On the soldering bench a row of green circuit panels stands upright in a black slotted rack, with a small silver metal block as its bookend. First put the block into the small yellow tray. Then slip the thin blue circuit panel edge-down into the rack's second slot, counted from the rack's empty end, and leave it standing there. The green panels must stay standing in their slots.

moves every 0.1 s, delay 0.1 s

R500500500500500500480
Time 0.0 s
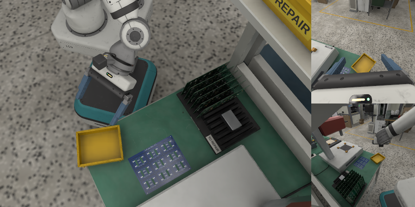C567 R461665312451564441420494559110e447569406

R502501500500499500500
R505502499500497500500
R513504498501493500500
R522507497502489500500
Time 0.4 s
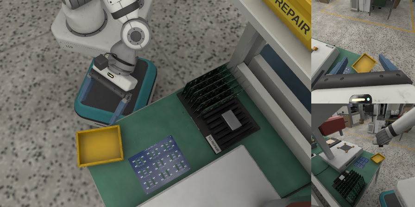C567 R462666312453564440418493557092e447569406

R529509496503484499500
R532509495503481499500
R532508494502480499500
R532508494502479499500
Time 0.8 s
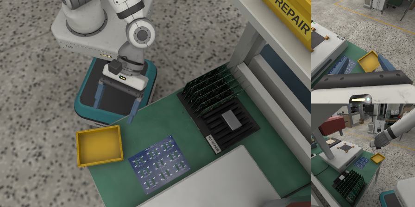C567 R473669310467567433408492538090e449569406

R531507494502479499500
R530506495503479498500
R530506495503479498500
R530506494502479499500
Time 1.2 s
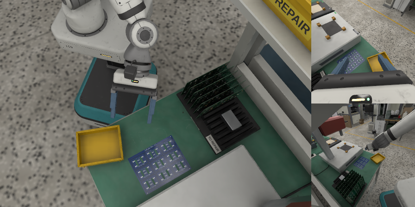C567 R486672308488570429401493510090e449570405

R530507495502479499500
R530507496502479499500
R529507496502479499500
R529507496502480499500
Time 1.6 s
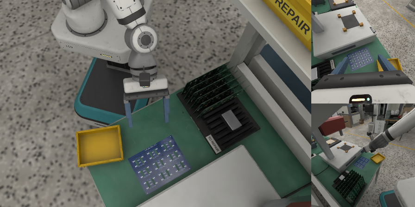C567 R498675306509572431402494481090e450570403

R530507497502480499500
R531506498502479499500
R530507498502479499500
R529507498502479499500
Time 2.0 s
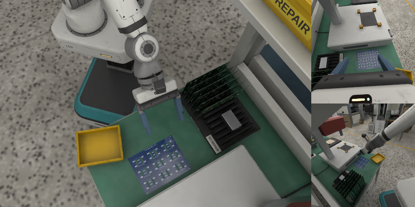C567 R510678305529574439411496454090e453572398

R529508499502479500500
R529507499501479499500
R528507500501479499500
R527506499501479499500
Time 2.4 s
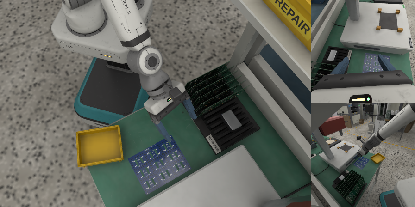C567 R521681304545574451428498430090e456575392

R526507500501479499500
R526508501501480499500
R525508502501480499500
R524508503501479499500
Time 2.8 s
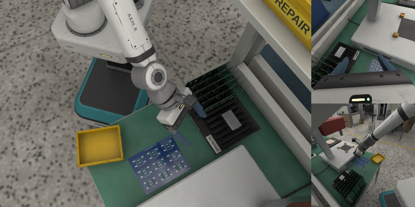C567 R532685305558575467451499413090e459579384

R522508503501479498500
R521509503500479498500
R520508503500479498500
R519508504500479498500
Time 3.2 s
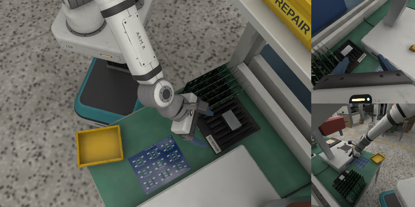C567 R541688306566574486478501402090e464584377

R517508504500480499500
R516508505500480499500
R515508505500479498500
R514508505500479498500
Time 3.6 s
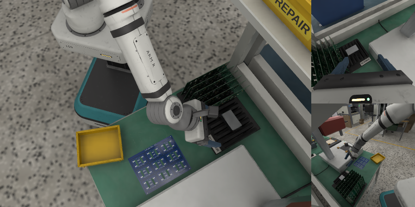C567 R548691308569573505507501400090e468591369

R512508506500479498500
R511508507500480498500
R509509507500480499500
R508509507500481499500
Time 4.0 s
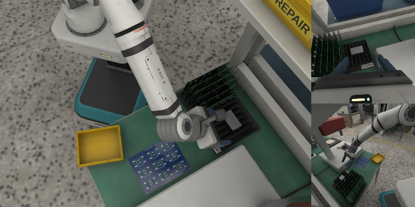C567 R552695310566571525535500406090e472600362

R508509507500484499500
R508510508500488499500
R507509506500493499500
R505507505
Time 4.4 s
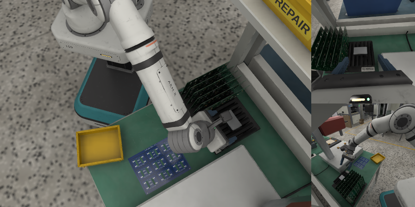C567 R555699313560570538553500415090e477607357

R502503502500499500500
hold
R500500500
hold
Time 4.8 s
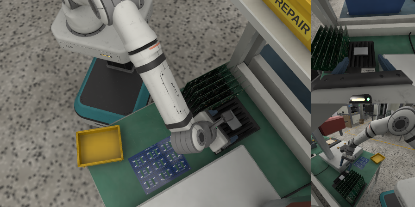C567 R556700314560570539555500416090e478609357

hold
R502502501
R504506503
R509514507
R513522511
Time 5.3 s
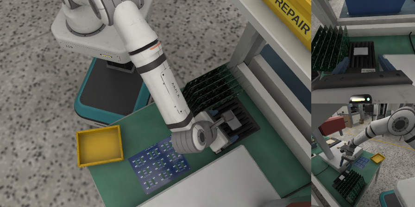C567 R557701314560570539555500416090e479609357

R518528514
R520531516
R519529515
R517526513
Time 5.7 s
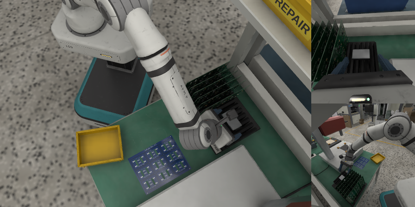C567 R564711319560570539555500416090e484614357

R514519509
R511514507
R507507504
R503503503
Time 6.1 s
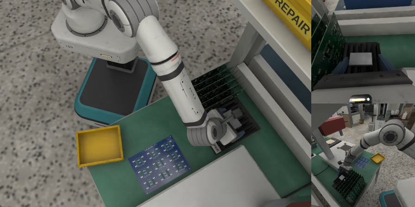C567 R570720323560570539555500416090e489619357

hold
hold
hold
R500500500500499500460
R500500500500499500460
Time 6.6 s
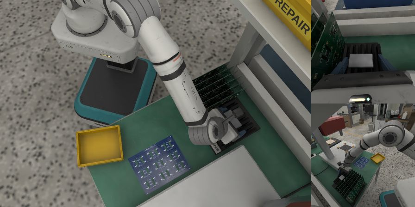C567 R570721324560570539555500416090e490620357

R500500500500500500460
hold
R500500500500500500460
R500500500500500500460
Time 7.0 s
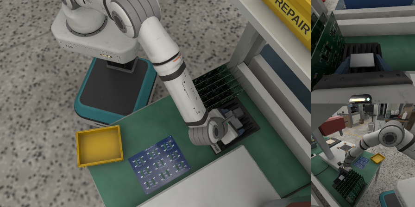C567 R570721324560570539555500416073e490620357

R500500500500500500490
R500500500500500500490
R500500500500500500490
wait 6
R499497499
R498492498
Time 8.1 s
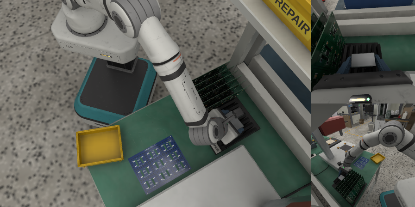C567 R570721324560570539555500416070e490620357

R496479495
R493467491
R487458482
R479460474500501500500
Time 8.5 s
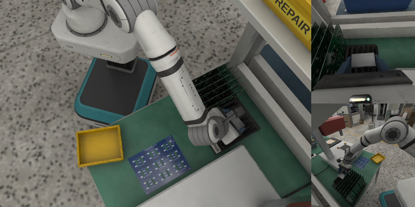C567 R568712321560570539555500416070e487616358

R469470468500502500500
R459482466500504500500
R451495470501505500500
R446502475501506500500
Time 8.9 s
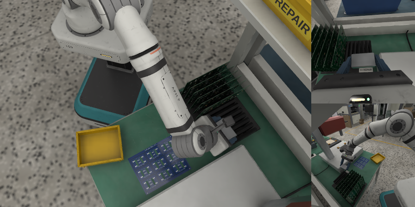C567 R555701309561570537552500414070e479611355

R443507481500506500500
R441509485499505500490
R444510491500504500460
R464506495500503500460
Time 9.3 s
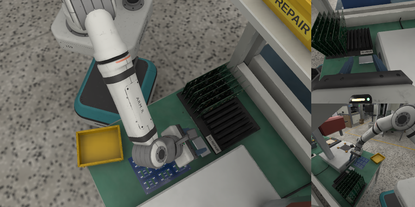C567 R532704301564570532545500411056e467607352

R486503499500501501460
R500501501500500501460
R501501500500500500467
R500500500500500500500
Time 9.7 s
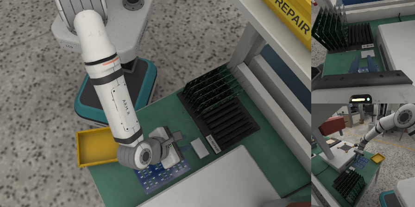C567 R526705301565570531543500410020e462606351

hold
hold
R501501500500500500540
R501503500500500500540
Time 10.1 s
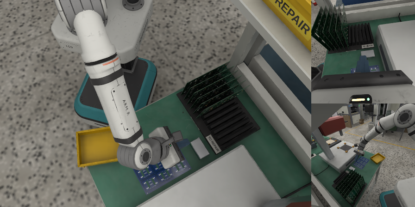C567 R526705301565570531543500410000e462606351

R504508499500499500540
R506513498500498500540
R508517498500497500540
R509519498500497500540
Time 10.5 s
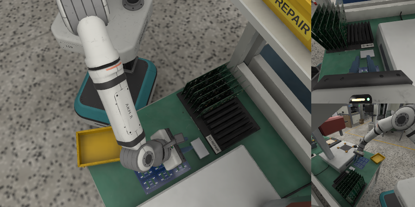C567 R528709300564570532545500411026e463608349

R510520499500498500540
R511521499500498500540
R512520500499498500540
R511520500499498500533
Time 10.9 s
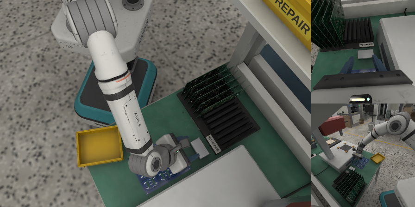C567 R532717300563570535548500412062e467615346

R512519502
R512519503500500500500
R513519505
R513517505
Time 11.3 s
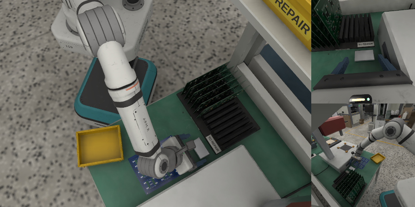C567 R537725301562570535549500413090e470621344

R511515506
R509511505
R505507504
R503504502
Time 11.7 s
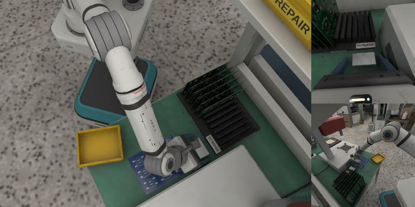C567 R541731303562570535549500413090e474625344

hold
R501500500
R500499500500500500460
R500500500500500500460
R500500500500500500460
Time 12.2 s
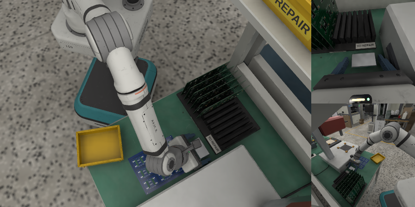C567 R541731303562570535549500413090e474626344

R500500500500500500460
R500499500500500500460
R500499500500500500490
R500499500500500500490
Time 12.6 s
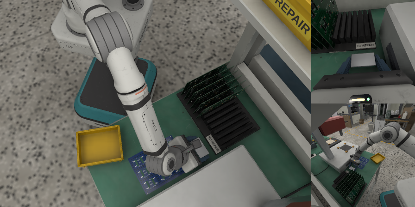C567 R541731303562570535549500413070e474626343

R500499500500500500490
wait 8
R499496500
R497492500500501500500
R491482499500503500500
R483475498500506500500
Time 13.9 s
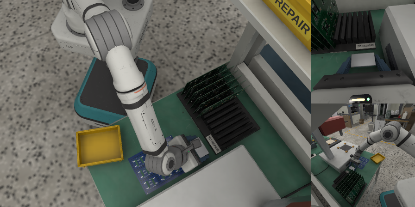C567 R541729303563570534548500412070e474625344

R471468497500507500500
R460469499500507500500
R451474499500507500500
R446480500501506500500
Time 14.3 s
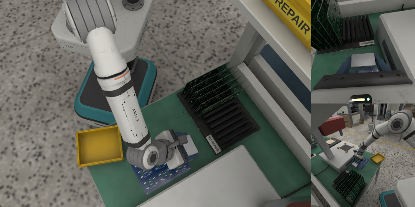C567 R528718302566570528539499408070e466613347

R443486500501505500500
R442490501500504500500
R441493502500504500500
R441495502500504501500
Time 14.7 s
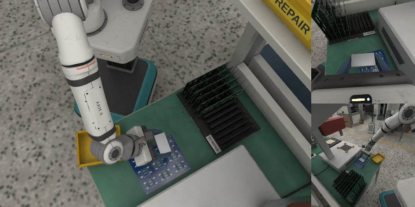C567 R506712302568570523532499405070e453603350

R441497501500504501500
R441499502500504500500
R440501502500504500500
R441503502501504500500
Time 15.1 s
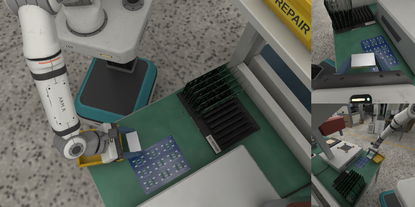C567 R482711303569570518526499404070e440599352

R443506501501504500500
R447509502500505500500
R458512501500505501500
R470513501500504501500
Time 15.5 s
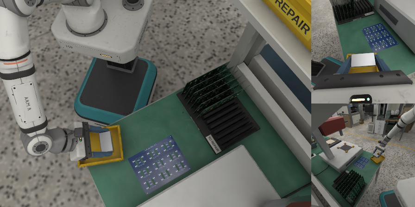C567 R460714303570570514520500402070e426599352

R484511500
R493507500500501500500
hold
hold
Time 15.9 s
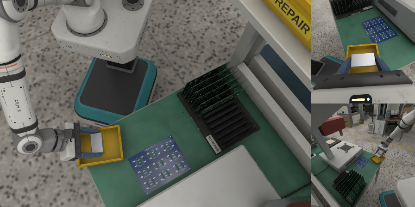C567 R454718303570570512517500401070e421601350

R500500500
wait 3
R500502501
R500507501
R501516501
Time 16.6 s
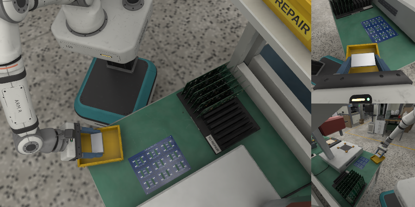C567 R454719304570570512517500401070e421601350

R501523500
R500524500
R500520500
R500512501
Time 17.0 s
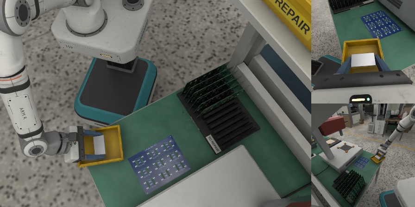C567 R454728304570570512517500401070e421607346

R500506501500500500510
R500502501500500500507
hold
hold
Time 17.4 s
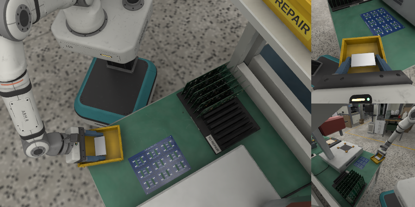C567 R454730304570570512517500401079e421609344

hold
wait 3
R500496500
R501491500
R506481499500499500500
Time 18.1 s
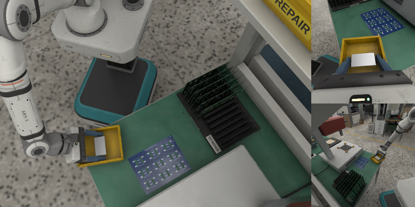C567 R454730304570570512517500401077e421609344

R513473498500497500483
R527470495500495500500
R539472494500493500500
R550477492500491500500
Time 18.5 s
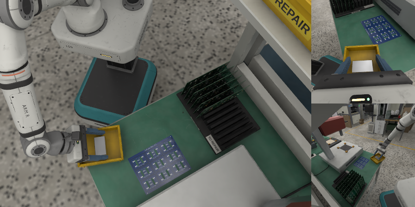C567 R459721303570570515520500402077e425603348

R555480491500491500500
R558486491500491500500
R559490491500490500500
R559496491499489499500
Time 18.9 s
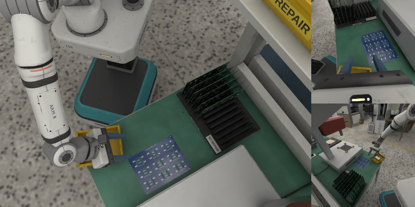C567 R481713299567571523532500405060e438602349

R558501491499488499500
R555510492500488500500
R551517493500489500500
R539522494500492500500
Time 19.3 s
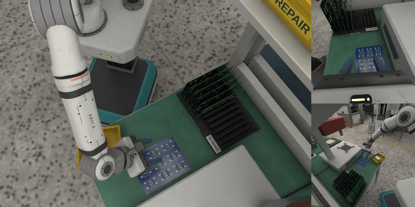C567 R504713296562571534548500412060e452610345

R527522496500495499500
R513516498
R505510499
hold
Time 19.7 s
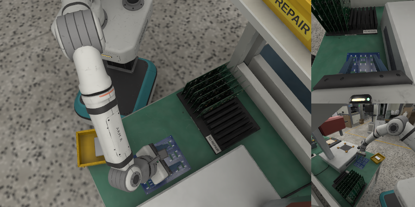C567 R516721294559570539555501417060e460621340

hold
hold
R503501502
R507503505
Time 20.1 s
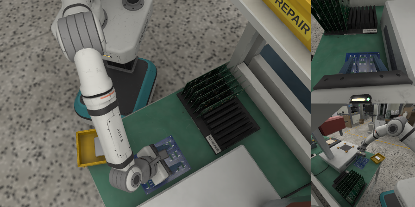C567 R516722294559570539555500416060e460621340

R514507510
R520510514
R524514517
R524515516
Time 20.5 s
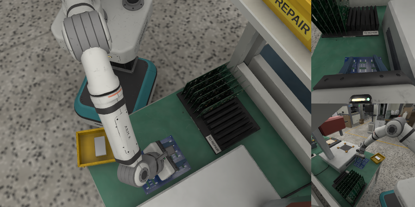C567 R522725298559570539555500416060e463622341

R517515513
R509513507
R500510501
R493507496
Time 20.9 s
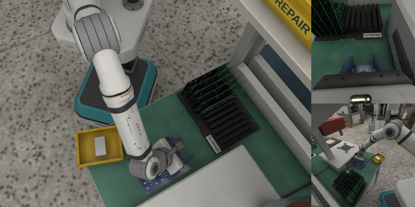C567 R528731302559570539555500416060e468624341

R486504492
R480503489
R473503484
R469503481
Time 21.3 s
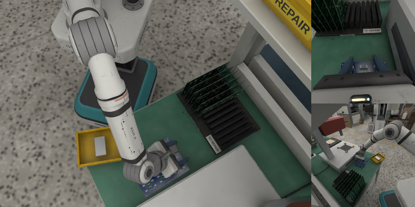C567 R523732299560570539554500416060e466626340

R466503478499501501500
R464503475499502501500
R463503473499503500500
R463503474499503500500
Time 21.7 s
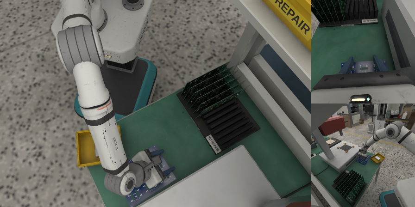C567 R510732291561570538553500415060e458628336

R463503474499503501500
R462503475499502501500
R462503476
R463503478499501500500
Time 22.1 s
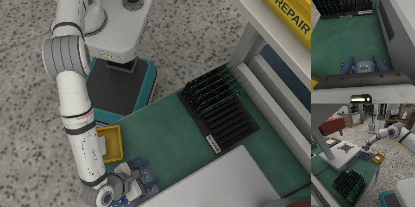C567 R496732281562570536550501413060e449632333

R467503481
R473503485
R482503490
R490503494
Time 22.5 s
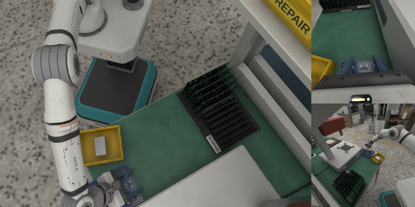C567 R484732274563570535549500413060e442637330

hold
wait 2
R498501499
R498498499500501501480
R498494499503503500500
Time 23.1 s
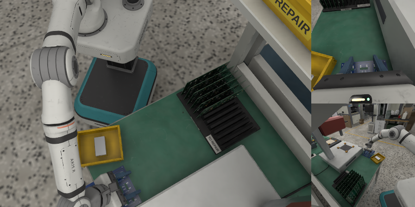C567 R483732273563570535549500413060e440638329

R499490500507505499500
R500490500511507497500
R500491500514509496500
R500492500515511496500
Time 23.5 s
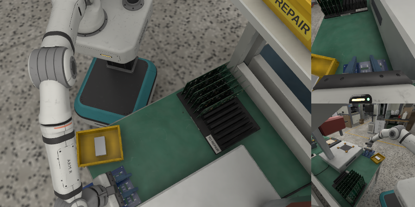C567 R482729273566566537543507410040e439639329

R499491500516512496500
R498490500516512495500
R497490499516512495500
R497490499516512495500
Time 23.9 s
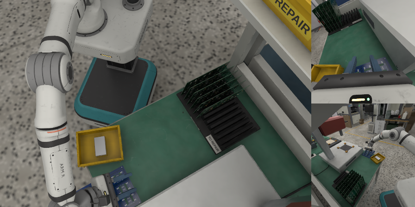C567 R482726273575553538530525408040e436643328

R496490498516511495500
R495490498516511495500
R494489498516511496500
R493488498516512496500
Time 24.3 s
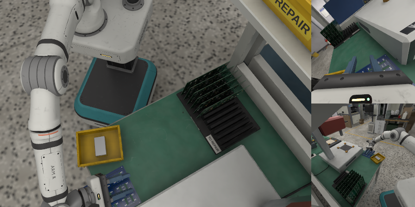C567 R481722272584540536517543412040e432645328

R491488497516512496500
R490489497516512495500
R489489497516512495500
R487489497516511495500
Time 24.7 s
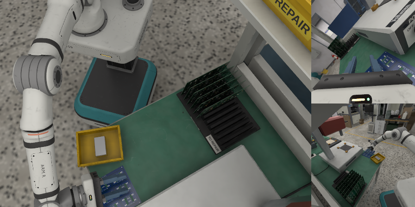C567 R477717271592527529506562421040e428644328

R485490497515511496500
R482491497516512496500
R481491497516512496500
R478492497516511495500
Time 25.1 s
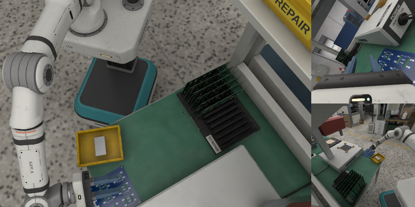C567 R471713270597516518499577436040e422642329

R476493496516511495500
R473495496516512495500
R470497497515512496500
R466500498516511496500
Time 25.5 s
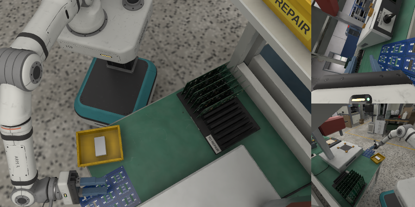C567 R462710268600507505496590456040e416640330

R462503497516511496500
R458507497516512496500
R455511497516512496500
R453516498515511496500
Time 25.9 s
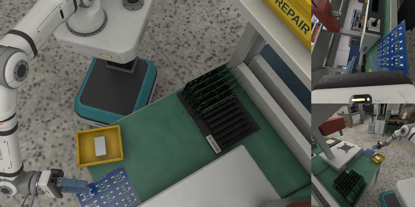C567 R447711267599502490495597477040e406640332

R455520498513510496500
R464521499510508497500
R475520500507505498500
R487515500504503499500
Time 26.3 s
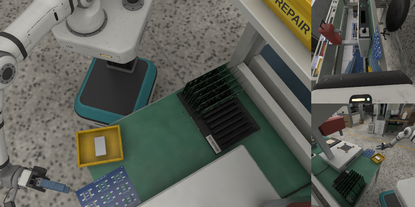C567 R430719266597500477499600496040e395646335

R495509500
hold
hold
R500500500
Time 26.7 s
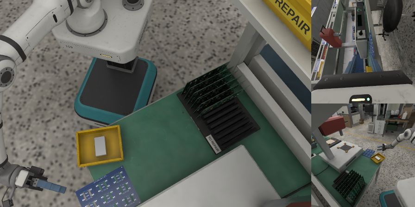C567 R426723266597500474500600500040e393650335

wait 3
R501503500
R503508499
R510516497
R517520494
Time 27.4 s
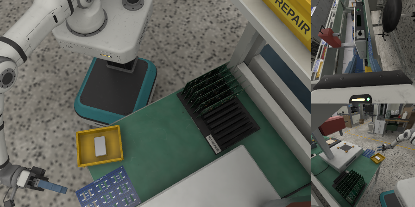C567 R427725266597500474500600500040e393651335

R527521493
R532516491500500500478
R535509491
R534503491
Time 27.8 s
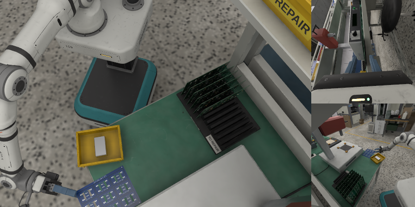C567 R438733263597500474500600500034e399658332

R528501493
R521500495
R512500497
R507499498
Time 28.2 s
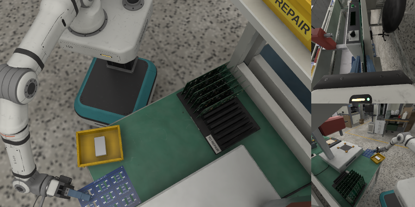C567 R448733260597500474500600500018e406658329

hold
hold
R500500500500500500482
hold
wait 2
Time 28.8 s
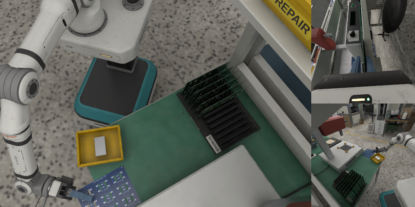C567 R449733260597500474500600500017e407658329

hold
hold
hold
hold
R500497501
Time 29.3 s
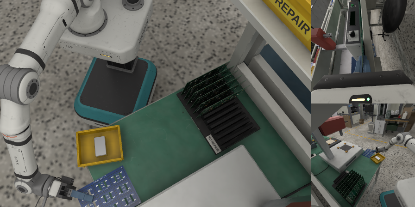C567 R449733260597500474500600500002e407658329

R500493501501500500500
R500486501505499500500
R500479502508499501500
R501472505513498501500
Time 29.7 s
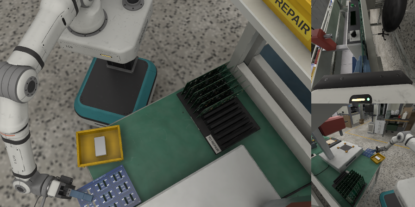C567 R449730260597501475500600504002e407656329

R502469508517498502500
R503468510519498502500
R505468513520499503500
R507468516520499503500
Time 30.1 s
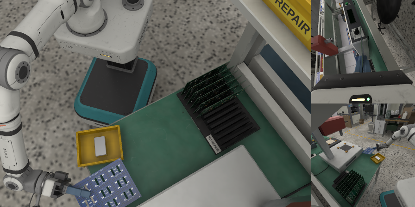C567 R450718263597509478497596527002e408641332

R508468518520499503500
R510470521520499503500
R513470523520499504500
R517470526520499504500
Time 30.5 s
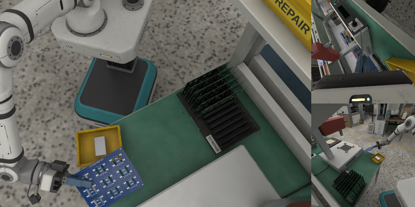C567 R454706270597520483492585552002e411624337

R520470527520498505500
R523472529519498505500
R528472530519498506500
R533474532519497507500
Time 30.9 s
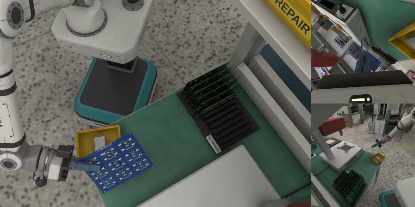C567 R462694281595530491486567573002e417608346

R538475533518496508500
R542478532516496508500
R546480530514495508500
R549483528513494508500
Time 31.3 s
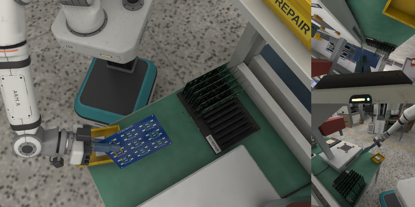C567 R477685294591541504476545586002e427595356

R551487525511494509500
R553490522510494509500
R554493520508493508500
R555496517507493508500
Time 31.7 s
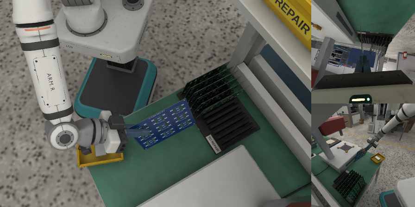C567 R498680304584550518464528589002e439589362

R556498515505494508500
R557500512504495507500
R557503510503495507500
R557506507503496507500
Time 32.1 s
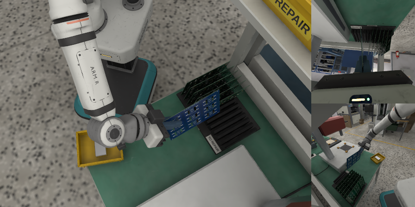C567 R521680310576558529454517587002e451589364

R557508505502496507500
R557511503502498506500
R555515501502499506500
R551520500502501506500
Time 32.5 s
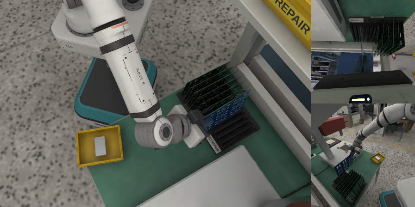C567 R544684311569564534449509585002e465596362

R545523500502502507500
R534524500503503506500
R522522499503503504500
R510515499502502502500
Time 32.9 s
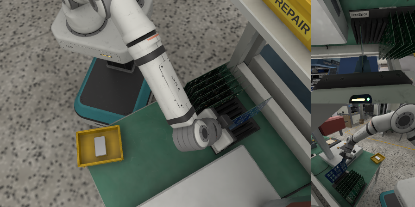C567 R560693311563569536450501586002e477606359

R503508499
R500503500
hold
hold
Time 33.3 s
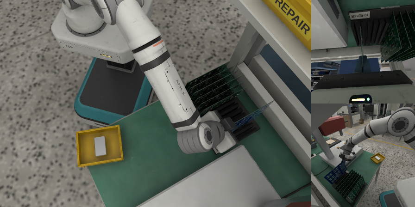C567 R562696311563569535451500587002e480609358

hold
R500501501
R500505500
R500511500
R499517500
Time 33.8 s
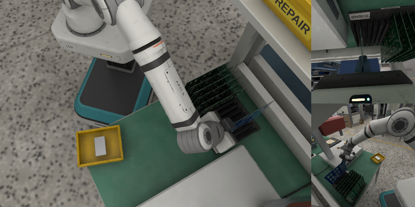C567 R562698311563569535451500587002e480609357

R499520501
R500521501
R500519500
R500515500
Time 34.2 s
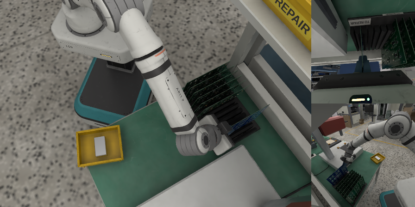C567 R562706311563569535451500587002e481613355

R500509500
R500505500
hold
hold
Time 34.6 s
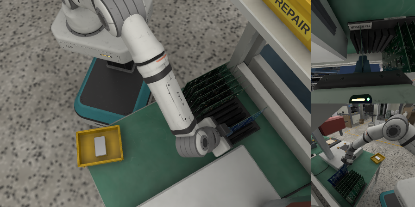C567 R562709311563569535451500587002e482616354

hold
R500500501500500500521
hold
hold
R500499500
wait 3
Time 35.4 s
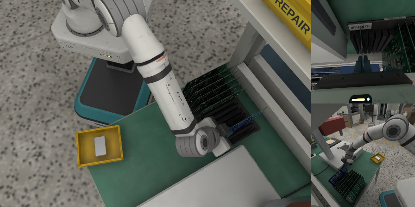C567 R562709311563569535451500587009e482616354

hold
R499499500500500500538
R498498499
R494493497
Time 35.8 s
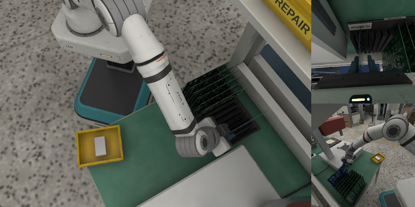C567 R562709311563569535451500587031e482615354

R489487494
R481479490
R474472486
R471468483
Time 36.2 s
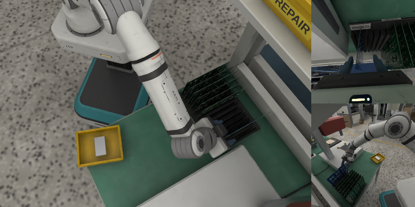C567 R558705309563569535451500587061e479613354

R471468484
R477474487
R484482492
R492491496
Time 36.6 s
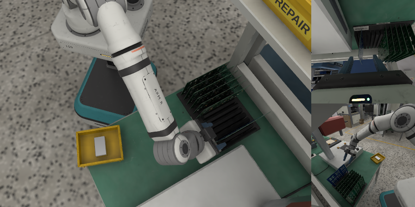C567 R547693303563569535451500587061e471607355

R497497498
hold
R500500500
hold
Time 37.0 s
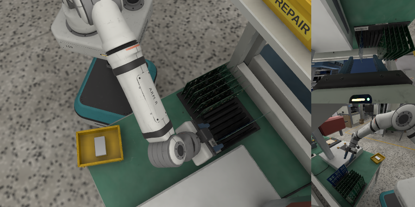C567 R544690302563569535451500587061e470606354

hold
hold
hold
hold
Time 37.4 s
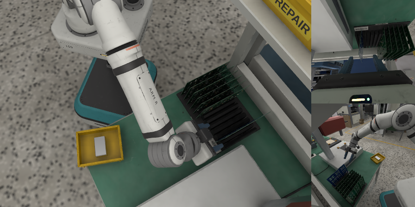C567 R544690302563569535451500587061e470606354

hold
hold
hold
hold
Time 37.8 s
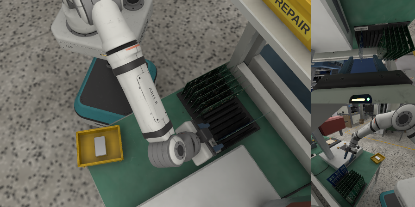C567 R544690302563569535451500587061e470606354

done
